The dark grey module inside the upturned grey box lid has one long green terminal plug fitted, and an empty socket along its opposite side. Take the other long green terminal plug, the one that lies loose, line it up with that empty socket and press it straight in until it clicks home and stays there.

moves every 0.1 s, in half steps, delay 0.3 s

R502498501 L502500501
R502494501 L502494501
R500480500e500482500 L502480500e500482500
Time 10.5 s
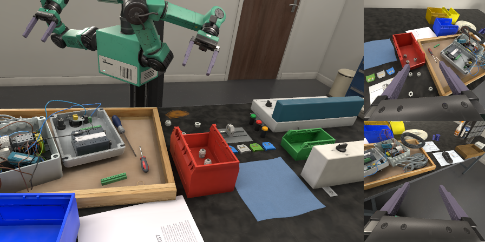C532 R352590530474561425405497530080e347610614 L519585472474562426404475513080e462545508

R500464500e500464500 L500464500e500464500
R502452501e500454500 L500454502e500456500
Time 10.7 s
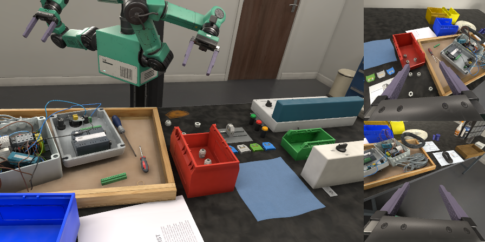C532 R352589530474561425405497530080e347610614 L519585472474562426404475513080e462545508

R502446501e497448497 L502448501e500456502
R502450501e498452499 L502450501e500458502
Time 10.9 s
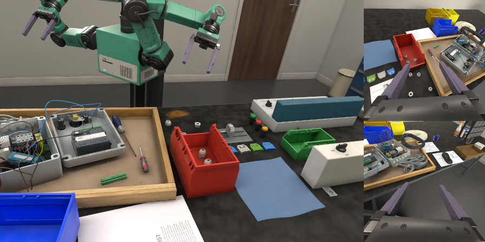C532 R351586530474561425405497530080e347608614 L519582471474562426404475513080e462544508

R502460501e500460500 L502460501e500460500
R500466500e502468501 L502468501e501462498
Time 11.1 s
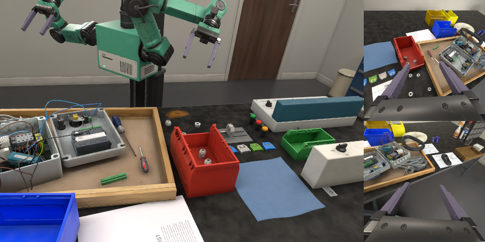C532 R352581530474561425405497530080e347603614 L519577472474562426404475513080e462539508

R500476500e505478503 L502478500e501464498
hold
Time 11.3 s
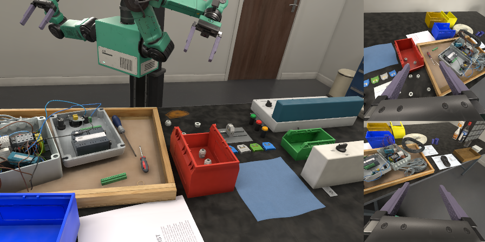C532 R352576530474561425405497530080e347598614 L519571472474562426404475513080e462534508

hold
L500500502
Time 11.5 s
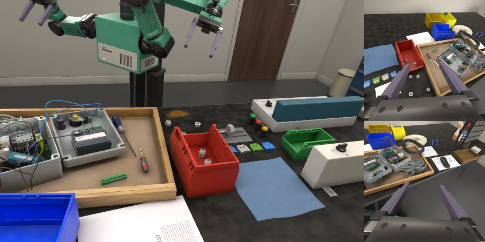C532 R351572530474561425405497530080e347594614 L520568472474562426404475513080e462530508

hold
R502498501
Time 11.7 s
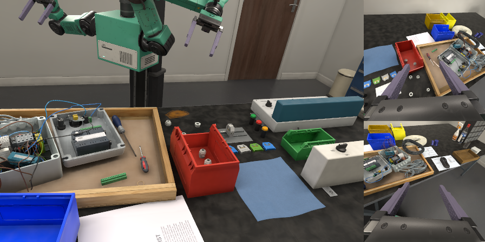C532 R351572530474561425405497530080e348593614 L520568471474562426404475513080e462527508

L502498500
L507494494500502492500
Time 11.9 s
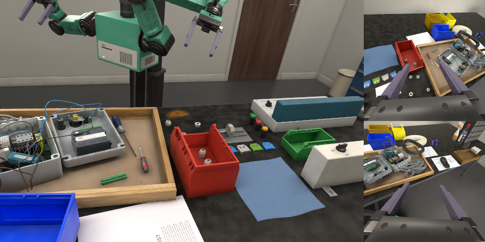C532 R351572530474561425405497530080e347593614 L519568472474562426404475513080e462528508

L517486486503506479500e496510484
L524478472506512466500e493518471
L525470453509520451500e489526462
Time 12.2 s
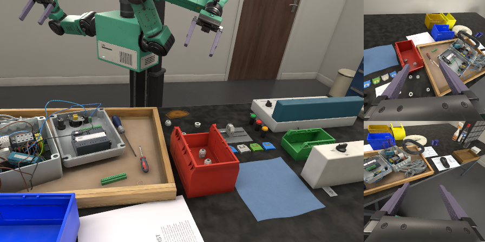C532 R352572530474561425405497530080e347593614 L519568471474562426404475513080e462528508

L523462433510528438500e485536454
L515458410511538427500e483546448
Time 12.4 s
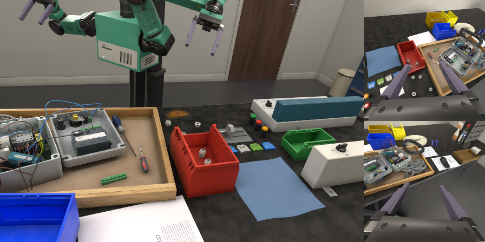C532 R352572530474560425405497530080e347593614 L521566470477564427403482515080e461529506

L499462387515550420500e482556445
L475476362519560419500e484568442
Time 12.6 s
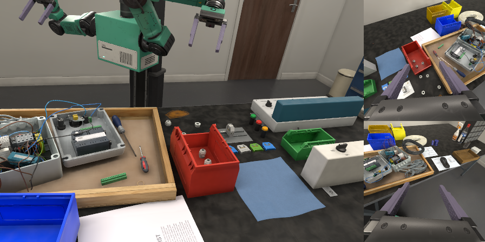C532 R352572530474560425405497530080e347593614 L524563465484570431402499522080e460531502

L449500344522572421500e484578444
L422534334525582424500e487586448
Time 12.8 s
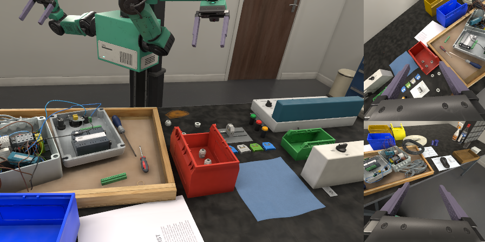C532 R352572530474560425405497530080e347593614 L525559456495577436409523535080e458536496

L398574334529590431500e489592453
L379616348533594441500e494596458
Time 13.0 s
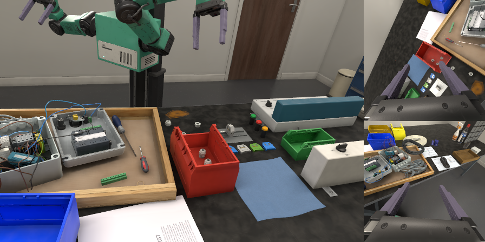C532 R352572530474560425405497530080e347593614 L523556441505582443430544557080e457543490

L370652373536594452500e498598467
L370678406537592464500e499594480
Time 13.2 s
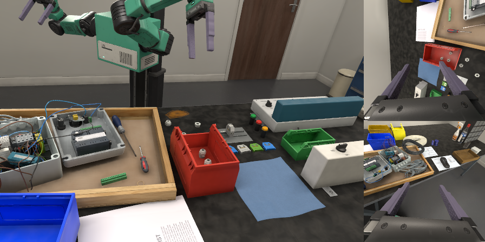C532 R352572530474561425405497530080e347593614 L515559423513585449466552578080e456552484

L377690442537586476500e505586486
Re500498498 L389688476536578487500e508582492
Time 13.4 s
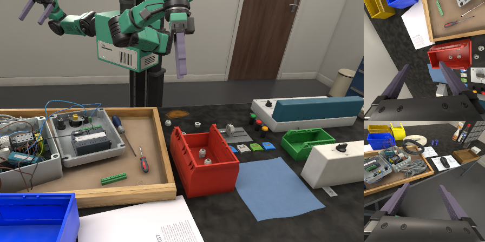C532 R351572530474561425405497530080e347593614 L502571406516588456507544590080e455562480

L405674500532566494500e509572496
L424648517526554498500e504556501
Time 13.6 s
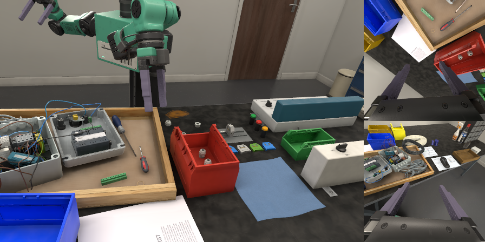C532 R351572530474561425405497530080e348593614 L487591395516592464543526586080e456573477

L444614524521540501500e507544502
L464574523515526503500e508530500
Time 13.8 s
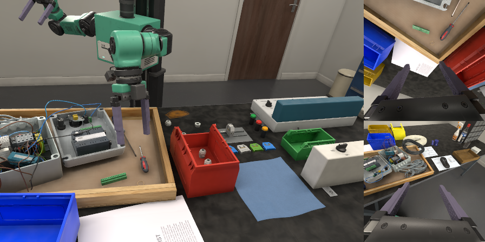C532 R351572530474561425405497530080e347593614 L475612391512596474568511573080e457581476

L483538514507514502500
hold
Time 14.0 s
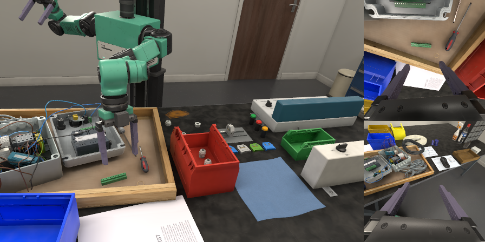C532 R352572530474561425405497530080e347593614 L466629393509598482582503558080e457588476

L500498502500500502500
hold
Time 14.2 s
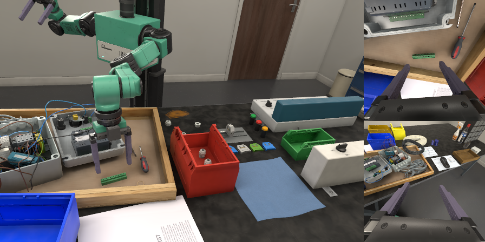C532 R351572530474561425405497530080e347593614 L462638395507599488587500549080e458591476

L502498501
hold
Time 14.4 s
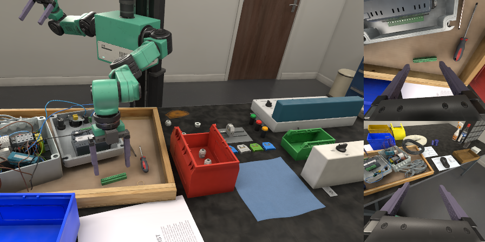C532 R352572530474561425405497530080e347593614 L461639395507599488588500547080e458592476

hold
L503496503
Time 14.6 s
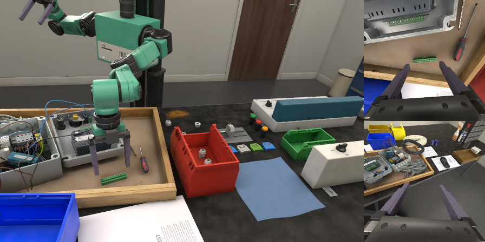C532 R352572530474561425405497530080e347593614 L461639396506599489588500547080e458592476

hold
hold
hold
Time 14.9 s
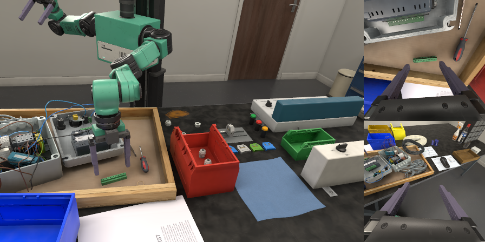C532 R352572530474561425405497530080e347593614 L461639396506599489588500547080e458592476

L503508503
L503516503500498500500
L503524503
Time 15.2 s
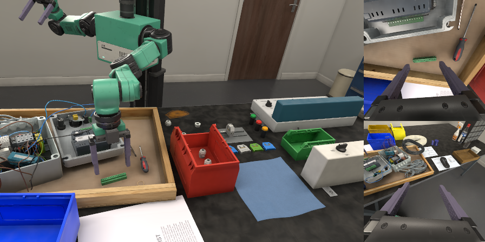C532 R352572530474561425405497530080e347593614 L461639396506599489588500547080e458592476

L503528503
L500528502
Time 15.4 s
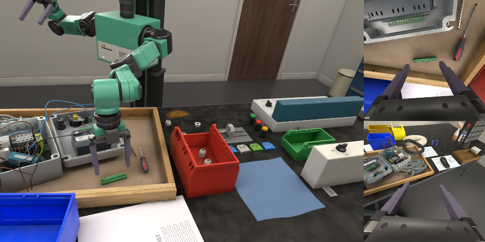C532 R352572530474561425405497530080e347593614 L461640396506599489588500547080e458593476

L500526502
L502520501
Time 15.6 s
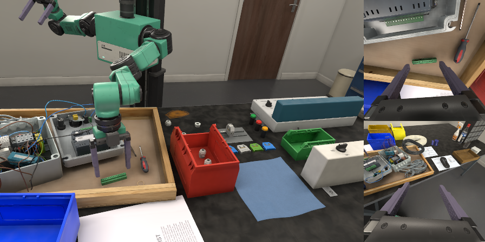C532 R352572530474561425405497530080e347593614 L461642396506599489588500548080e458594477

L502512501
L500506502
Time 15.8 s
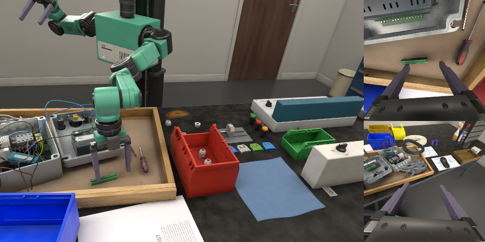C532 R352572530474561425405497530080e347593614 L461646396506599489588500548080e458595477

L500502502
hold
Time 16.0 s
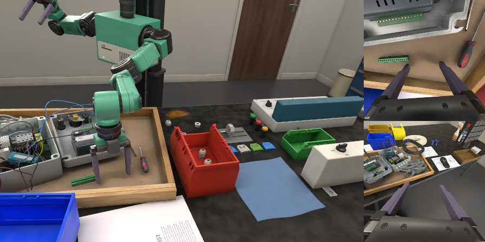C532 R352572530474561425405497530080e347593614 L461648396506599489588500548080e458596477

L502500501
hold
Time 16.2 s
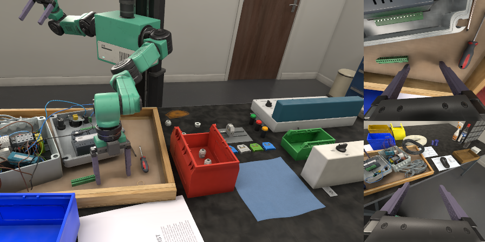C532 R352572530474561425405497530080e347593614 L461649396506599489588500548080e458597477

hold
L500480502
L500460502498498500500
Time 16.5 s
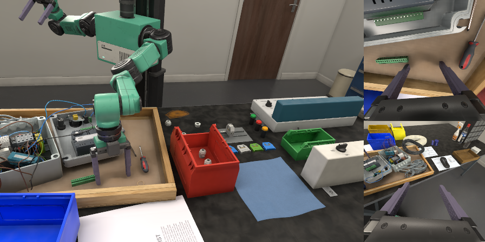C532 R352572530474561425405497530080e347593614 L461649396506599489588500548080e458597477

L499438502498490507500
L494426501497478513460
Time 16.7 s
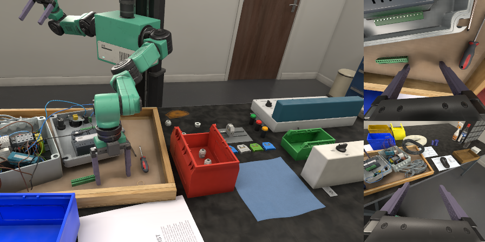C532 R352572530474561425405497530080e347593614 L461649396506599489588500548080e458597477

L490442500495464520460
L485472499494456526460
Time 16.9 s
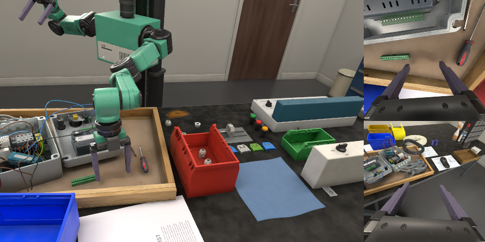C532 R352572530474561425405497530080e347593614 L461644396506599488587501549080e457595477

L481490497497452530486
L476496496499450531500
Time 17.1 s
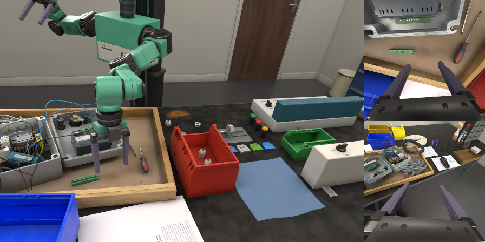C532 R352572530474561425405497530080e347593614 L460636396501599487581507558059e457592477

L474498496500452533500
L474498496502452534500
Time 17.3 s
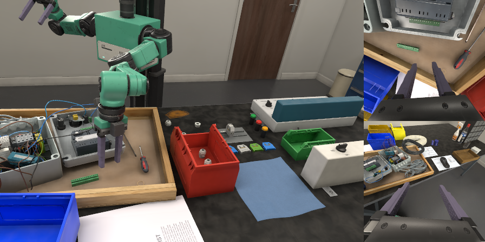C532 R352572530474561425405497530080e347593614 L458634396493598484568516571030e455591477

L472496496504454534500
L470496495506454534500
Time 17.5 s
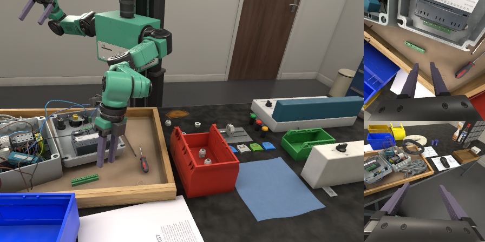C532 R352572530474561425405497530080e347593614 L455634395485597482551523583030e454590478

L472496495509454535500
L472496496511456536500
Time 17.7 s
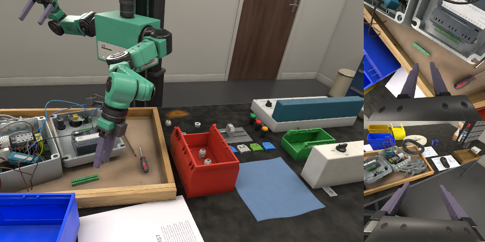C532 R352572530474561425405497530080e347593614 L452634394476595480532528591030e453590478

L475498498513458536500
L477500497515458535500
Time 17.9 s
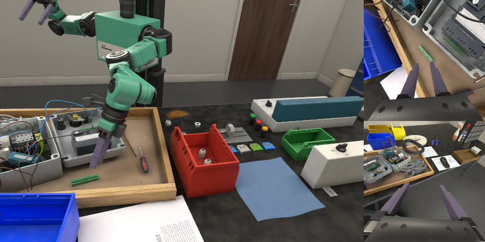C532 R352572530474561425405497530080e347593614 L449633393467592477512528595030e452590479

L481502497516460533500
L485508497515466529500
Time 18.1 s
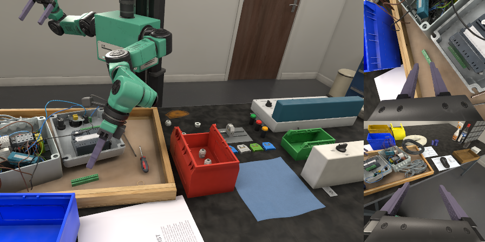C532 R351572530474561425405497530080e347593614 L446633393459588475492524597030e451589479

L490514500512474526500
L494518499511480520500
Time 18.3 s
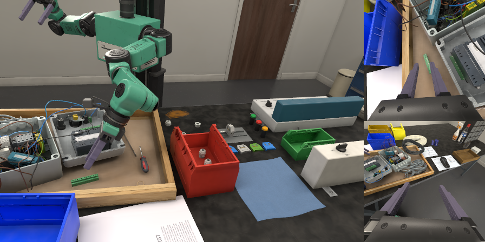C532 R352572530474561425405497530080e347593614 L443633392452583473474516595030e451589480

L496516499507488511500
L498514500
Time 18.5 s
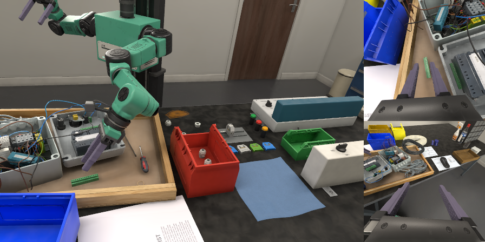C532 R351572530474561425405497530080e347593614 L442635392446579472462507592030e451589480

L500508502
L502502501500500500500
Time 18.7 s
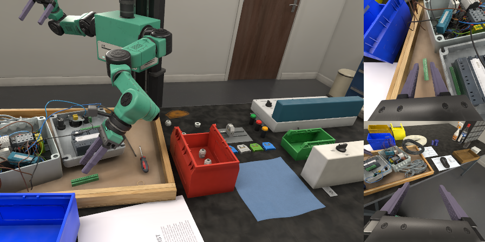C532 R352572530474561425405497530080e347593614 L441637392443577471455501589030e451589480

hold
hold
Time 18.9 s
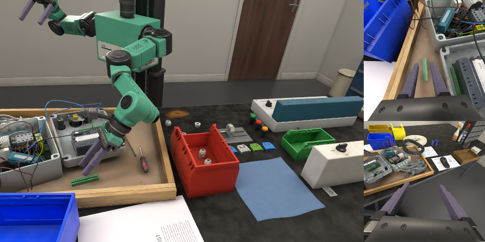C532 R352572530474561425405497530080e347593614 L440638392443577471455500589030e451590480

L500506502
L500516502
L500522502
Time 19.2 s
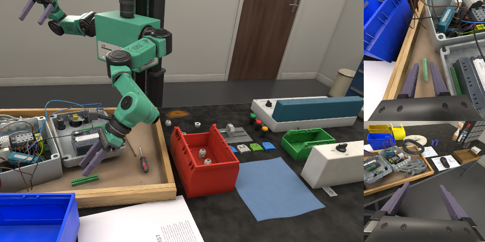C532 R352572530474561425405497530080e347593614 L441639392443577471455500589030e451590480

L502526500
L502528501
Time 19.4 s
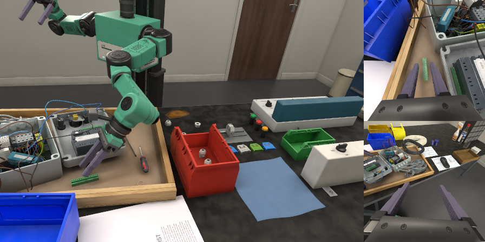C532 R352572530474561425405497530080e347593614 L440640392443577471455500589030e451590480

L502526501
L500520502
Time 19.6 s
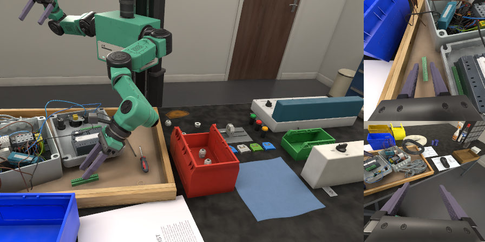C532 R351572530474561425405497530080e347593614 L440642392443577471455500589030e451592480

L500514502
hold
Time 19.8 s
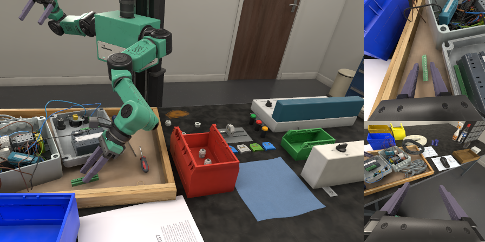C532 R352572530474561425405497530080e347593614 L441646392443577471455500589030e452593480

L502502501
hold
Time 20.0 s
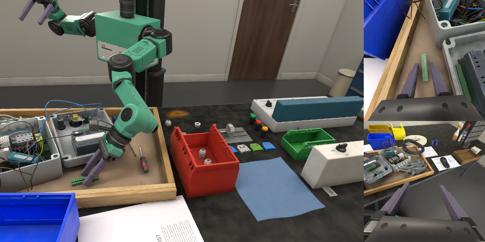C532 R352572530474561425405497530080e347593614 L440648392443577471455500589030e452594480

hold
hold
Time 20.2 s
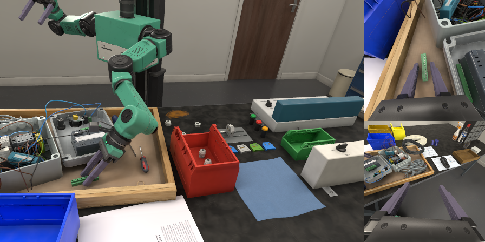C532 R352572530474561425405497530080e347593614 L440649392443577471455500589030e452595480

L500498502500500500480
hold
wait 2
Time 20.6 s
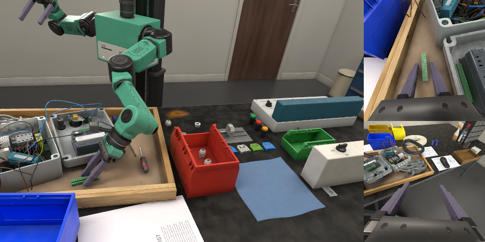C532 R352572530474561425405497530080e347593614 L440649392443577471455500589030e453595480

L502498501500500500496
hold
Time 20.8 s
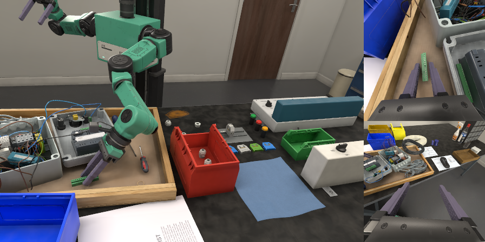C532 R352572530474561425405497530080e347593614 L440649392443577471455500589013e452595480

L504492501500498500500
L507484502500496500500
L522482505500490500500
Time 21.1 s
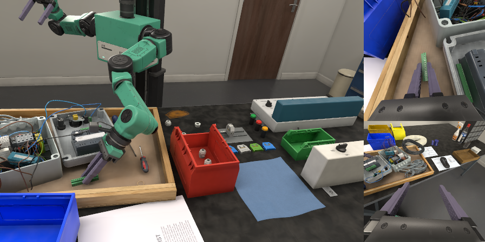C532 R352572530474561425405497530080e347593614 L440649392443577471455500589013e452595480

L547486509500480500500
L565494513500476500500
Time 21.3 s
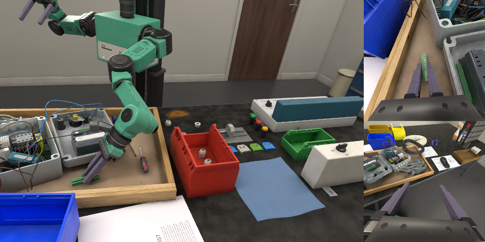C532 R352572530474561425405497530080e347593614 L441648392443577470454500589013e452594480

L572498515500476500500
L570500516500480500500
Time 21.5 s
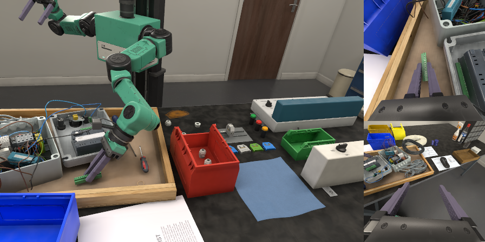C532 R351572530474561425405497530080e347593614 L444646392445577467449500586013e451594481

L565500515500480500500
L556502511500482500500
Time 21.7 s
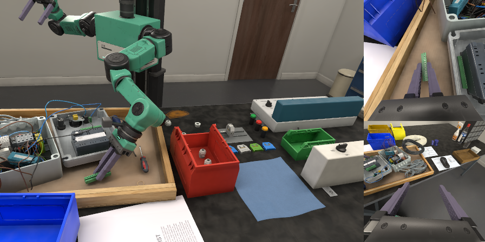C532 R351572530474561425405497530080e347593614 L451646394448577462441500581013e449594482

L543510508500484500500
L528514505500486500500
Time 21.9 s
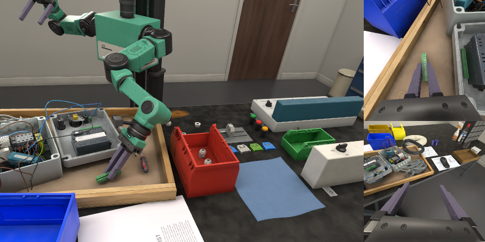C532 R352572530474561425405497530080e347593614 L459646395451577458435500576013e448594483

L514512505
L505506503500498500517
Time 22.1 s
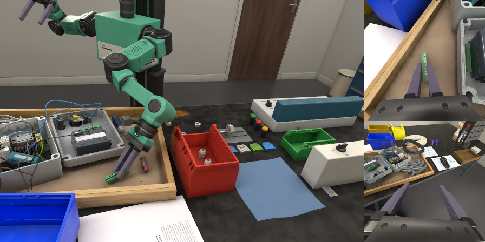C532 R352572530474561425405497530080e347593614 L465646396454577455430500572013e448595483

L502502501
hold
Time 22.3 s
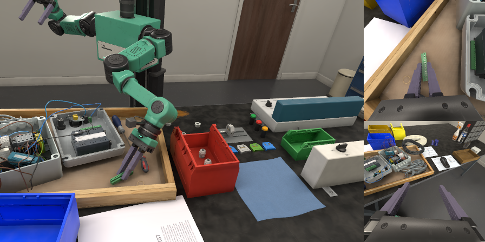C532 R352572530474561425405497530080e347593614 L467648397456577453427500568013e448596483

hold
L500490500
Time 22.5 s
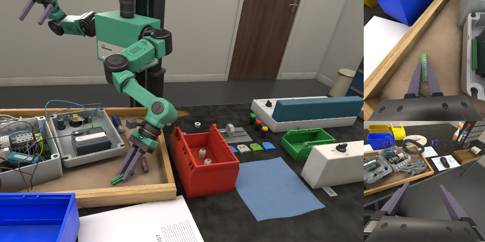C532 R351572530474561425405497530080e347593614 L467649397456577453427500568025e448596483

L500476500
L500460502499504496500
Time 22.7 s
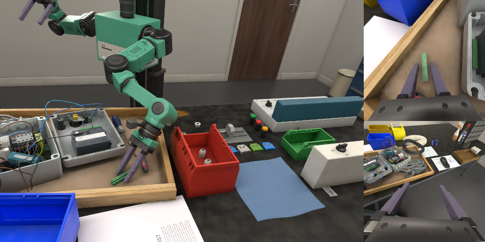C532 R352572530474561425405497530080e347593614 L467649397456577453427500568030e448596483

L503448503498510490500
L502454501497520480540
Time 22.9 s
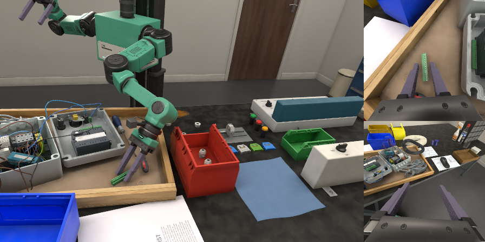C532 R352572530474561425405497530080e347593614 L467648397456577453427500568030e448596483

L502476501494532468540
L502496501495540462540
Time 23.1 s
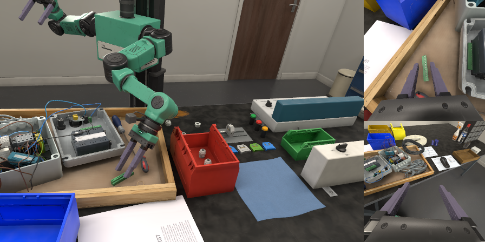C532 R352572530474561425405497530080e347593614 L467643397457577453428502570030e447594483

L500502502497542462538
L500502502497544462500
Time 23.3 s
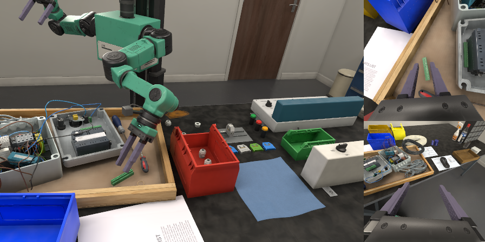C532 R352572530474561425405497530080e347593614 L467638397460580456435510576030e447593483

L500502502499546463500e507502496
L501502504502546465500
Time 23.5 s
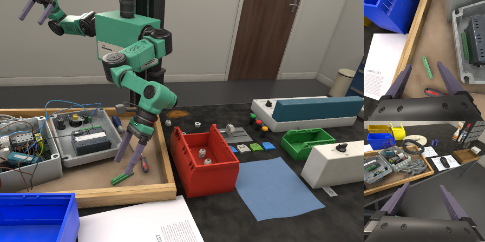C532 R351572530474561425405497530080e347593614 L467638397466585460450520585079e447594483

L502500501504546466500
L502502501506546468500
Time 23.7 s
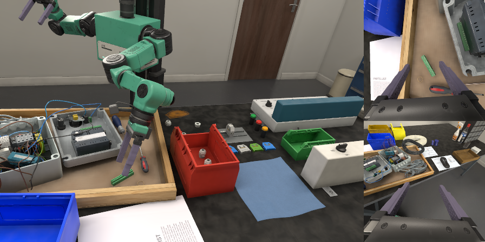C532 R352572530474561425405497530080e347593614 L467639397473590465469526591080e448595483

L500500502507548469500
L500500502507548469500
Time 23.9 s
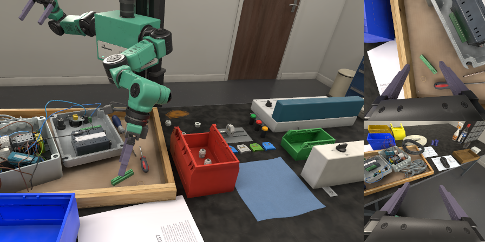C532 R351572530474561425405497530080e347593614 L467639397479593470489528595080e449595482

L501500504509550471500
L501500504512548474500
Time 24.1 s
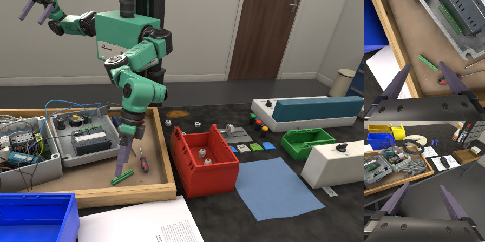C532 R352572530474561425405497530080e347593614 L467640397486596476510525596080e451595481

L503498503513544478500
L503498503510538483500
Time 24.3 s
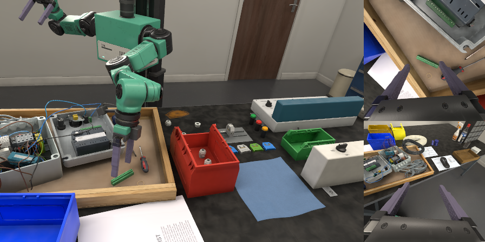C532 R352572530474561425405497530080e347593614 L467640397493598481531520593080e452595480

L502498501509532487500
L502498501508522490500
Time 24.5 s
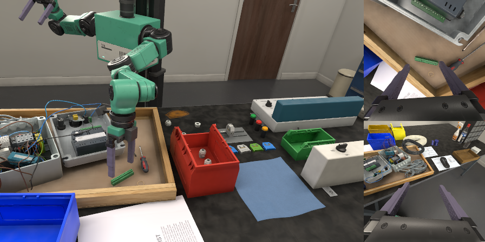C532 R351572530474561425405497530080e347593614 L467640398500599487549512587080e455594479

L500498502505514495500
L500498502501508498500
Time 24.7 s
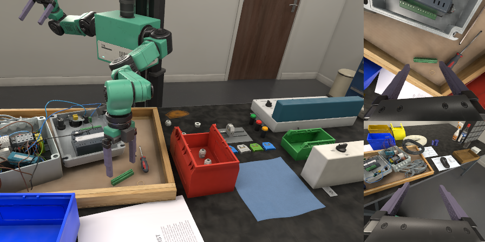C532 R352572530474561425405497530080e347593614 L467640398504599490561505579080e457593477

hold
hold
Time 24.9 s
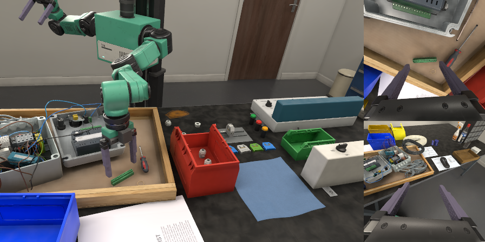C532 R352572530474561425405497530080e347593614 L467640398507599493567500575080e459592476

hold
L501506504
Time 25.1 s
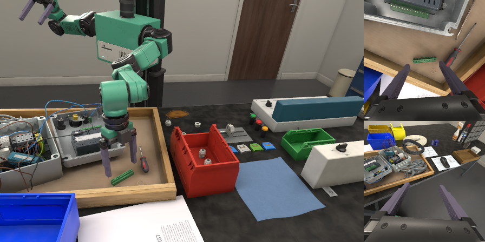C532 R352572530474561425405497530080e347593614 L467640398508599493568500573080e459592476

L501514504
L503520503
L503524503
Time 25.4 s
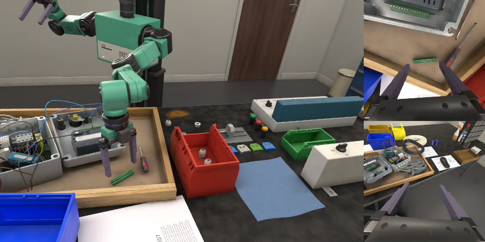C532 R352572530474561425405497530080e347593614 L467640398508599493568500573080e459592476

L500526502
L500526502
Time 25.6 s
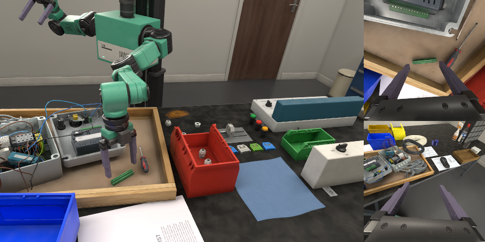C532 R352572530474561425405497530080e347593614 L467641398508599493568500573080e459593476

L502522501
L502514501
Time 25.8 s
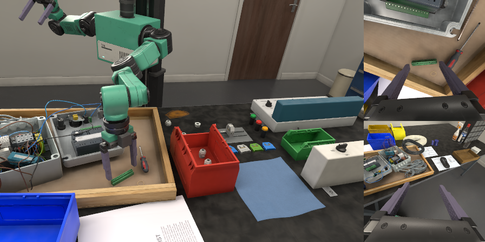C532 R352572530474561425405497530080e347593614 L467644398508599493568500573080e458594476

L500506502
L500502502
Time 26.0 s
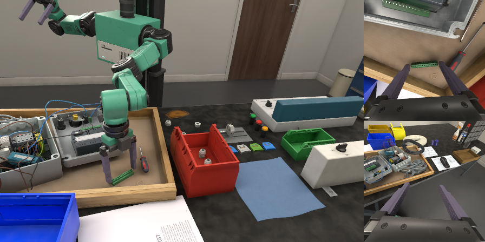C532 R352572530474561425405497530080e347593614 L467647398508599493568500573080e459595477

hold
hold
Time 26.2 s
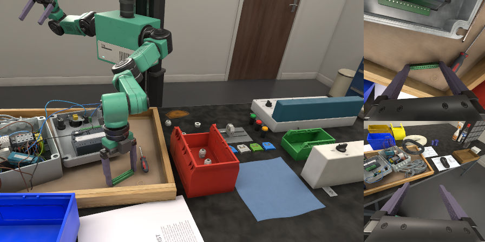C532 R352572530474561425405497530080e347593614 L467649398508599493568500573080e459596477

L502498501500500500460
L502498501500500500460
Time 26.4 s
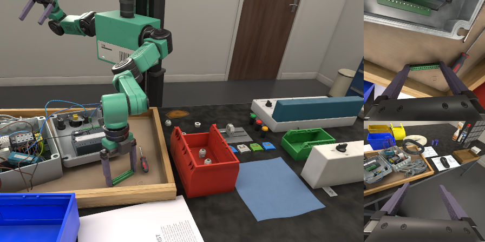C532 R352572530474561425405497530080e347593614 L467649398508599493568500573080e459596477

L500498502500500500460
L500498502500500500490
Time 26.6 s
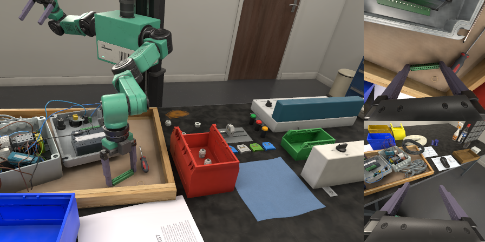C532 R352572530474561425405497530080e347593614 L467650398508599493568500573080e459596477

L500496502500500500490
L502484501498500500490
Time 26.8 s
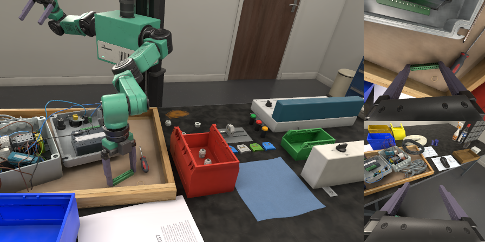C532 R352572530474561425405497530080e347593614 L467650398508599493568500573075e459596477

L502466501
L501440504500498500500
L499420504502492501500
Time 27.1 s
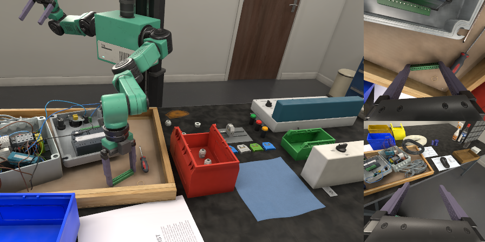C532 R352572530474561425405497530080e347593614 L467649398508599493568500573075e459596477

L497416505501474504500
L496428507499456506500
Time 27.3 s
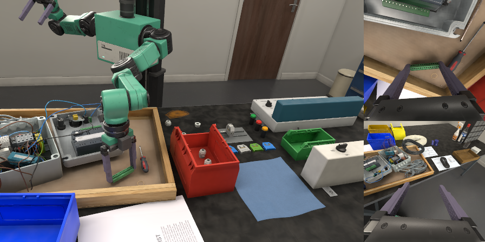C532 R352572530474561425405497530080e347593614 L467644398508599492568500573075e458595477

L492454508499446506500
L490476509501442506500
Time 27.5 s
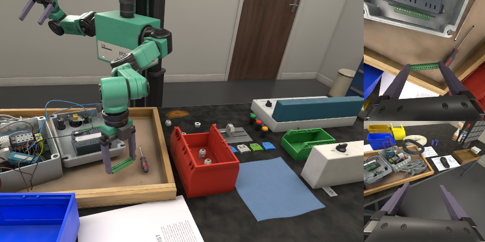C532 R351572530474561425405497530080e347593614 L467635398507600493564500577075e458591476

L490490509502440508500
L488496509502438508500
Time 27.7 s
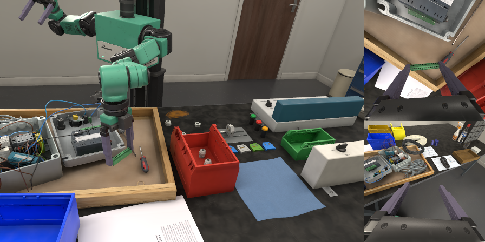C532 R352572530474561425405497530080e347593614 L466628399506600494549502587075e458586475

L486500512501438506500
L485498514501440506500
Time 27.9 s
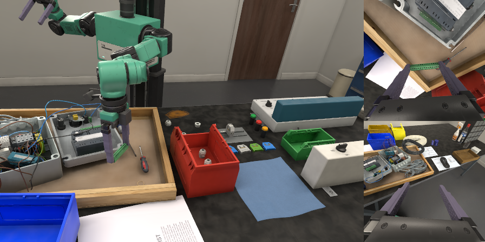C532 R351572530474561425405497530080e347593614 L465627400505600496528502596075e459584475

L481498515503440505500
L481498515505440505500
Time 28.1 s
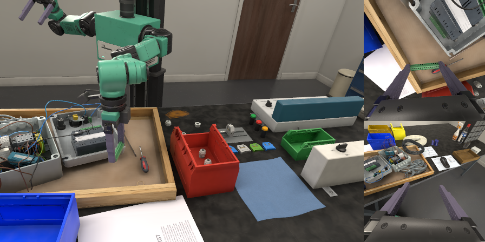C532 R352572530474561425405497530080e347593614 L463626401503600498504502600075e459583475

L479498515505440505500
L479500515505438503500
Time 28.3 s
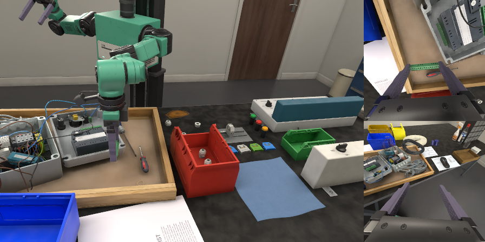C532 R352572530474561425405497530080e347593614 L461626402501600499482501598075e457583475

L480500517505438503500
L480498517505440503500
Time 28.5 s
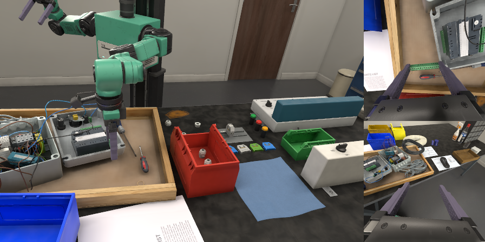C532 R351572530474561425405497530080e347593614 L459626403499600501460498592075e457582476

L479498515507440502500
L479498515508440500500
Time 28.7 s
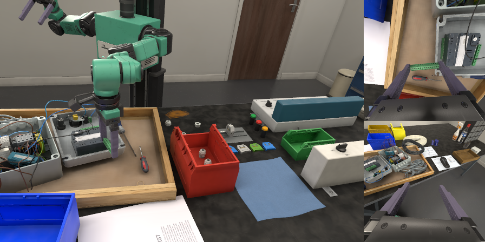C532 R352572530474561425405497530080e347593614 L456627405498600503439496579075e456582476

L479498515508440500500
L481498515506438501500
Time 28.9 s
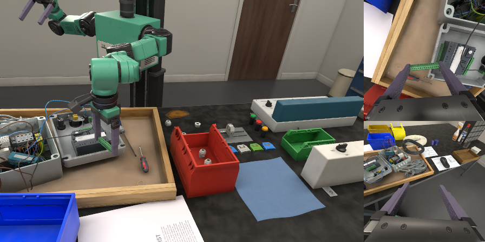C532 R351572530474561425405497530080e347593614 L454626407496600504423494564075e454582477

L483498514506438501500
L485500514508440500500
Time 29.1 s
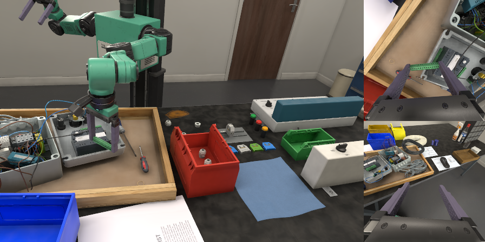C532 R352572530474561425405497530080e347593614 L451627408495600507411492544075e453581478

L486504512510440500500
L488506511510440500500
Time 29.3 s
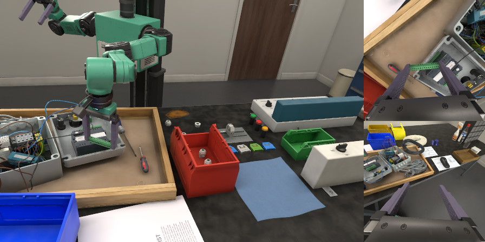C532 R351572530474561425405497530080e347593614 L449626409493599507403491522075e452581478

L492508508510444498500
L494510508510450498500
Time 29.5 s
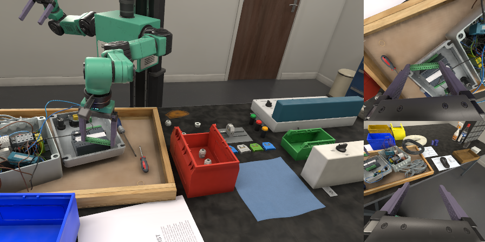C532 R351572530474561425405497530080e347593614 L447627411491599509400491499075e451580479

L494514508508460498500
L495516505506468499500
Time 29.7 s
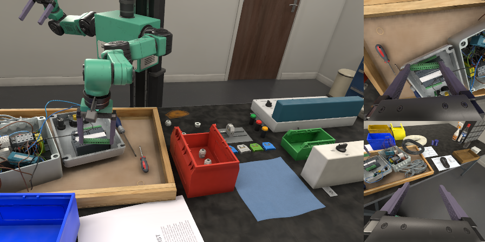C532 R352572530474561425405497530080e347593614 L446628412489599511403492476075e451580479

L497516505502482500500
L499514504500494500500
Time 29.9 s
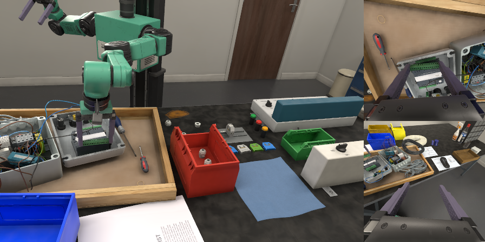C532 R351572530474561425405497530080e347593614 L445629412488599512409494459075e451580479

hold
L502500501
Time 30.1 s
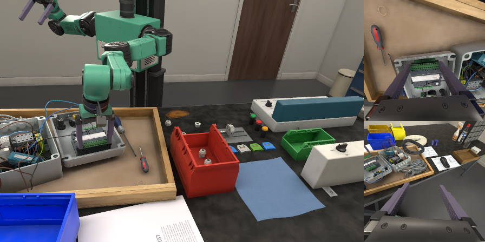C532 R351572530474561425405497530080e347593614 L444631413488598513414496450075e451581479

hold
hold
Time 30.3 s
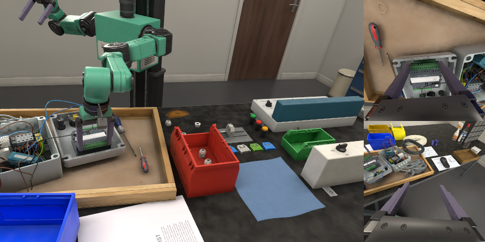C532 R351572530474561425405497530080e347593614 L444633413488598513414496449075e450582480

hold
L499504504
L498512507
L498518507
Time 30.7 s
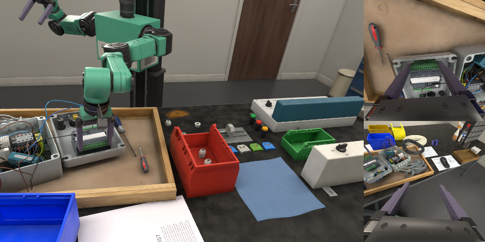C532 R352572530474561425405497530080e347593614 L444633413488598513414496449075e450582480

L498520507
L498520507
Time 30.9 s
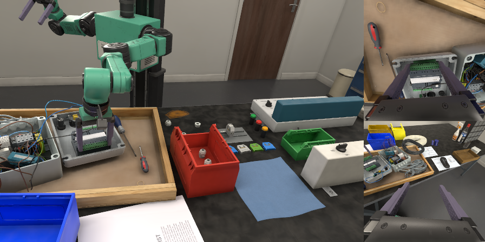C532 R352572530474561425405497530080e347593614 L444633413488598513414496449075e450582480

L499518504
L500516502
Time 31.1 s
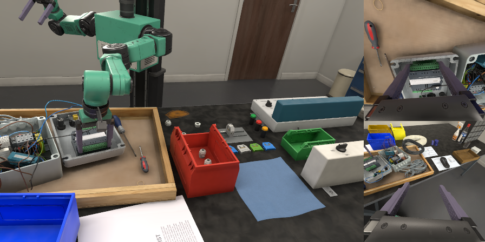C532 R351572530474561425405497530080e347593614 L443636414488598513414496449075e449583480

L500512502
L502506501
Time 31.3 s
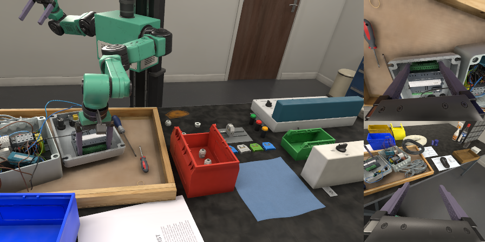C532 R351572530474561425405497530080e347593614 L443638414488598513414496449075e448584481

hold
hold
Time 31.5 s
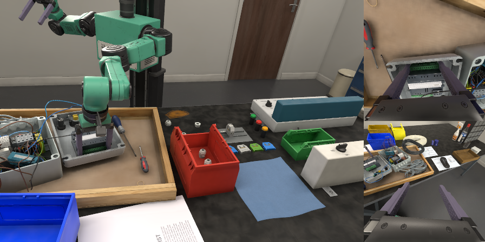C532 R351572530474561425405497530080e347593614 L443640414488598513414496449075e448585481

hold
L502500501
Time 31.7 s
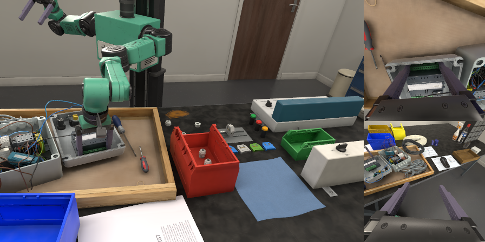C532 R351572530474561425405497530080e347593614 L443640414488598513414496449075e448586481

L502502501
L501504504
L501504504
L500504502
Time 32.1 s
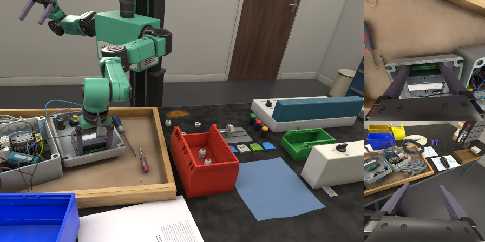C532 R351572530474561425405497530080e347593614 L443641414488598513414496449075e448586481

L500506502
L502506501
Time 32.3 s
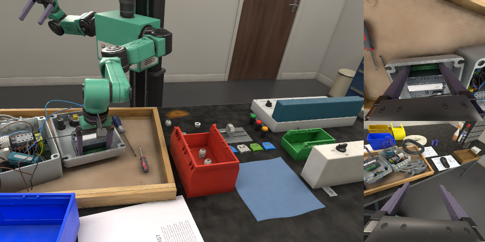C532 R351572530474561425405497530080e347593614 L443641415488598513414496449075e448586482

L502508501
L502510501
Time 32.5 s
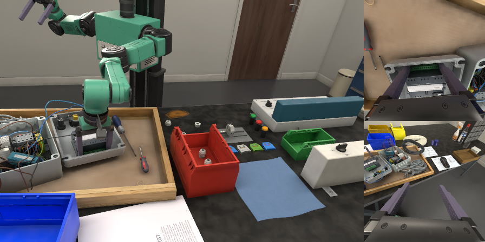C532 R351572530474561425405497530080e347593614 L442642415488598513414496449075e448586482

L500514502
L500516502
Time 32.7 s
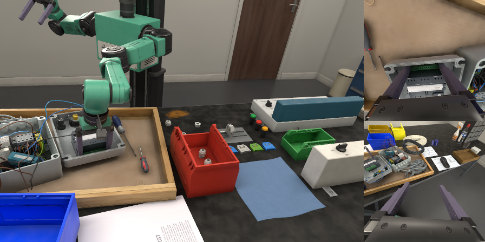C532 R351572530474560425405497530080e347593614 L442642415487598512414495449075e448587482

L500518502
L500520502
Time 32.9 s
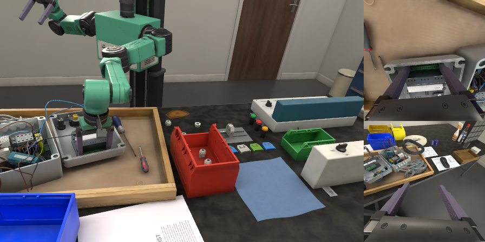C532 R351572531474560425405497530080e347593614 L442642415487598512414495449075e448587481

L500524502
L500526502
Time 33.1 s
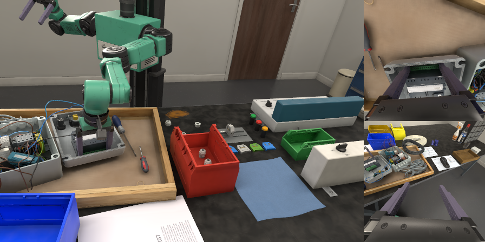C532 R352572531474560425405497530080e347593614 L442642415487598512414495449075e448587481

L501502498
L502502500
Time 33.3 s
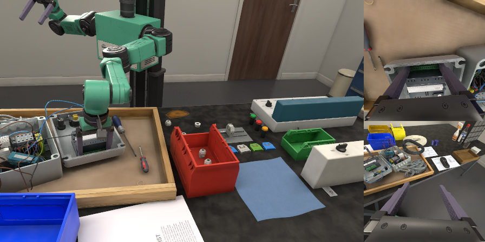C532 R351572531474560425405497530080e347593614 L442642415487598512414495449075e448587481

hold
hold
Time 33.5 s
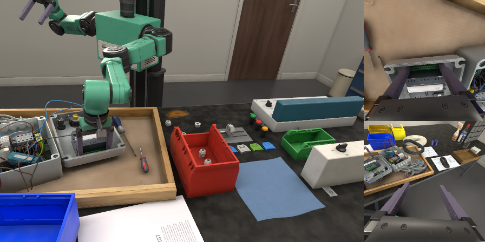C532 R351572531474560424405497530080e347593614 L442642415487598513414495449075e449587481

hold
hold
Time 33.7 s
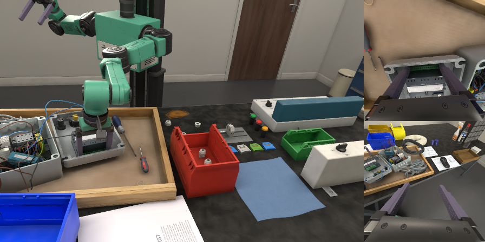C532 R351572530474561425405497530080e347593614 L442642414487598513414496449075e448587481

L503498503
L503496503
hold
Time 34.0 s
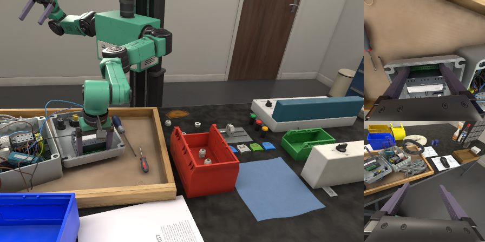C532 R351572530474561425405497530080e347593614 L442642414487598513414496449075e448587481

hold
hold
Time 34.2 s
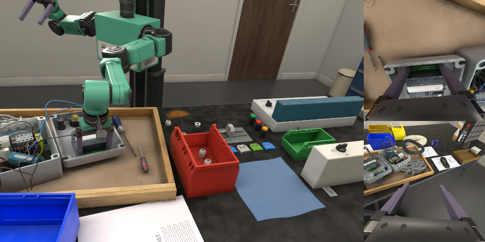C532 R351572530474561425405497530080e347593614 L442642414487598513414496449075e448587481

L502496501500500500510
hold
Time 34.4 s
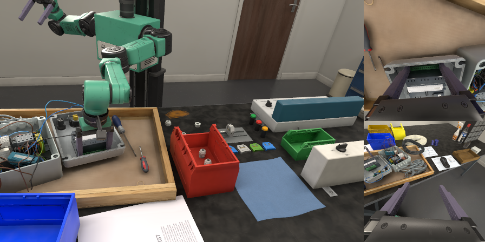C532 R351572530474561425405497530080e347593614 L443642414487598513414496449075e448587482

hold
hold
L502494501
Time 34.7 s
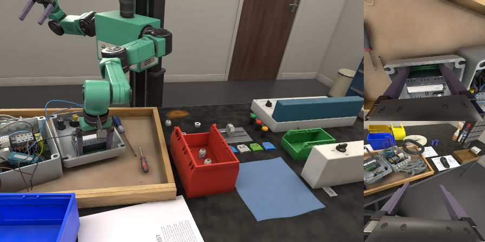C532 R352572530474561425405497530080e347593614 L443642414487598513414496449075e448587481

L502486501
L504470501
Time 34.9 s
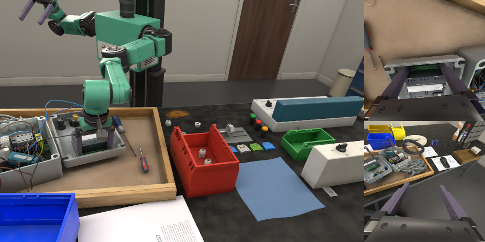C532 R351572530474561425405497530080e347593614 L443642414487598513414496449080e448586481

L504452501
L506436501497500497500
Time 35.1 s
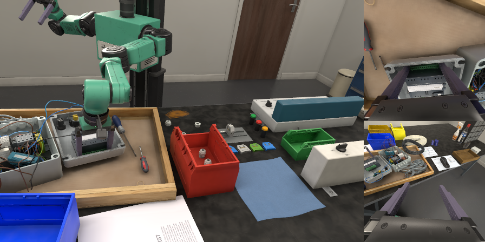C532 R351572530474561425405497530080e347593614 L443641414487598513414496449080e448586481

L508424498492500492500
L506422499487500489500
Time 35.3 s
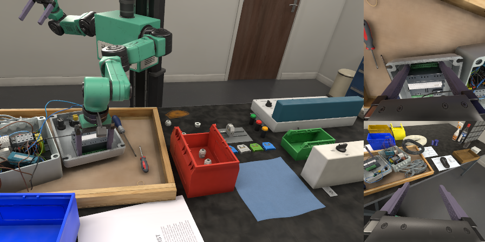C532 R351572530474561425405497530080e347593614 L443639414487598513414496449080e448585481

L502424500484500483500
L500436500486500485500
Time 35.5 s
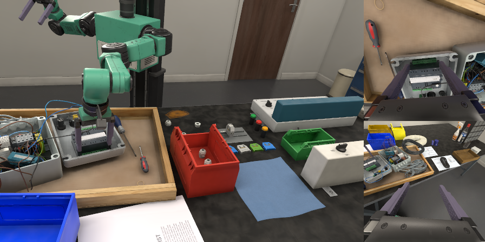C532 R352572530474561425405497530080e347593614 L443632414488599512414496449080e448582481

L500456502492500492500
L502478501
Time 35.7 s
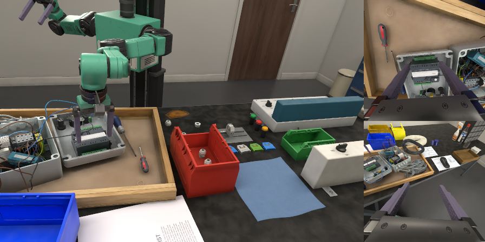C532 R352572530474561425405497530080e347593614 L444623414492599507414497449080e446579483

L502492501
L502498501500500500500
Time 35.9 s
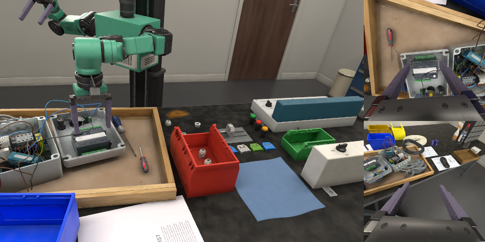C532 R351572530474561425405497530080e347593614 L444616413499600501414499449080e444576485

hold
hold
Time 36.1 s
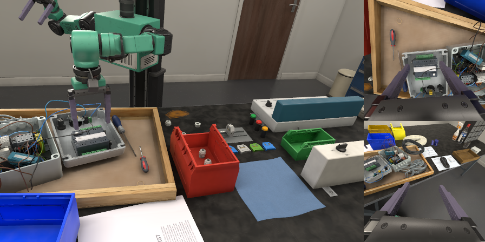C532 R351572530474561425405497530080e347593614 L443613414500600500414500449080e443575485

hold
hold
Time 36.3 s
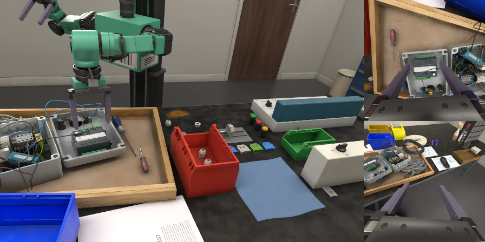C532 R352572530474561425405497530080e347593614 L443613414500600500414500449080e443575485

hold
hold
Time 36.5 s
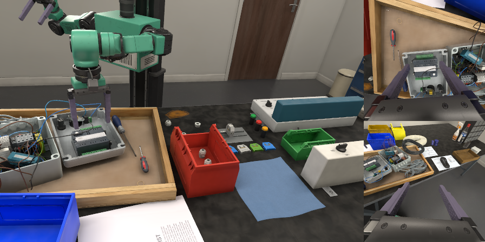C532 R351572530474561425405497530080e347593614 L443613414500600500414500449080e443575485

hold
hold
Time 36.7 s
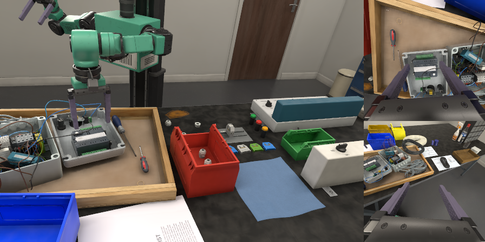C532 R351572530474561425405497530080e347593614 L443613414500600500414500449080e443575485

hold
hold
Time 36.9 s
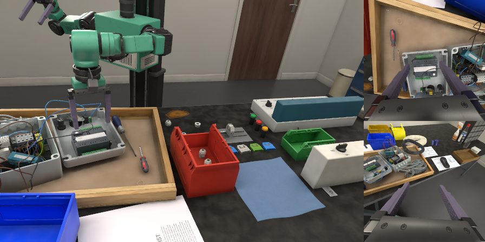C532 R351572530474561425405497530080e347593614 L443613414500600500414500449080e443575485

hold
hold
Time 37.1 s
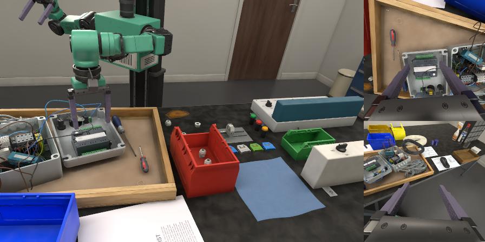C532 R351572530474561425405497530080e347593614 L443613414500600500414500449080e443575485

done
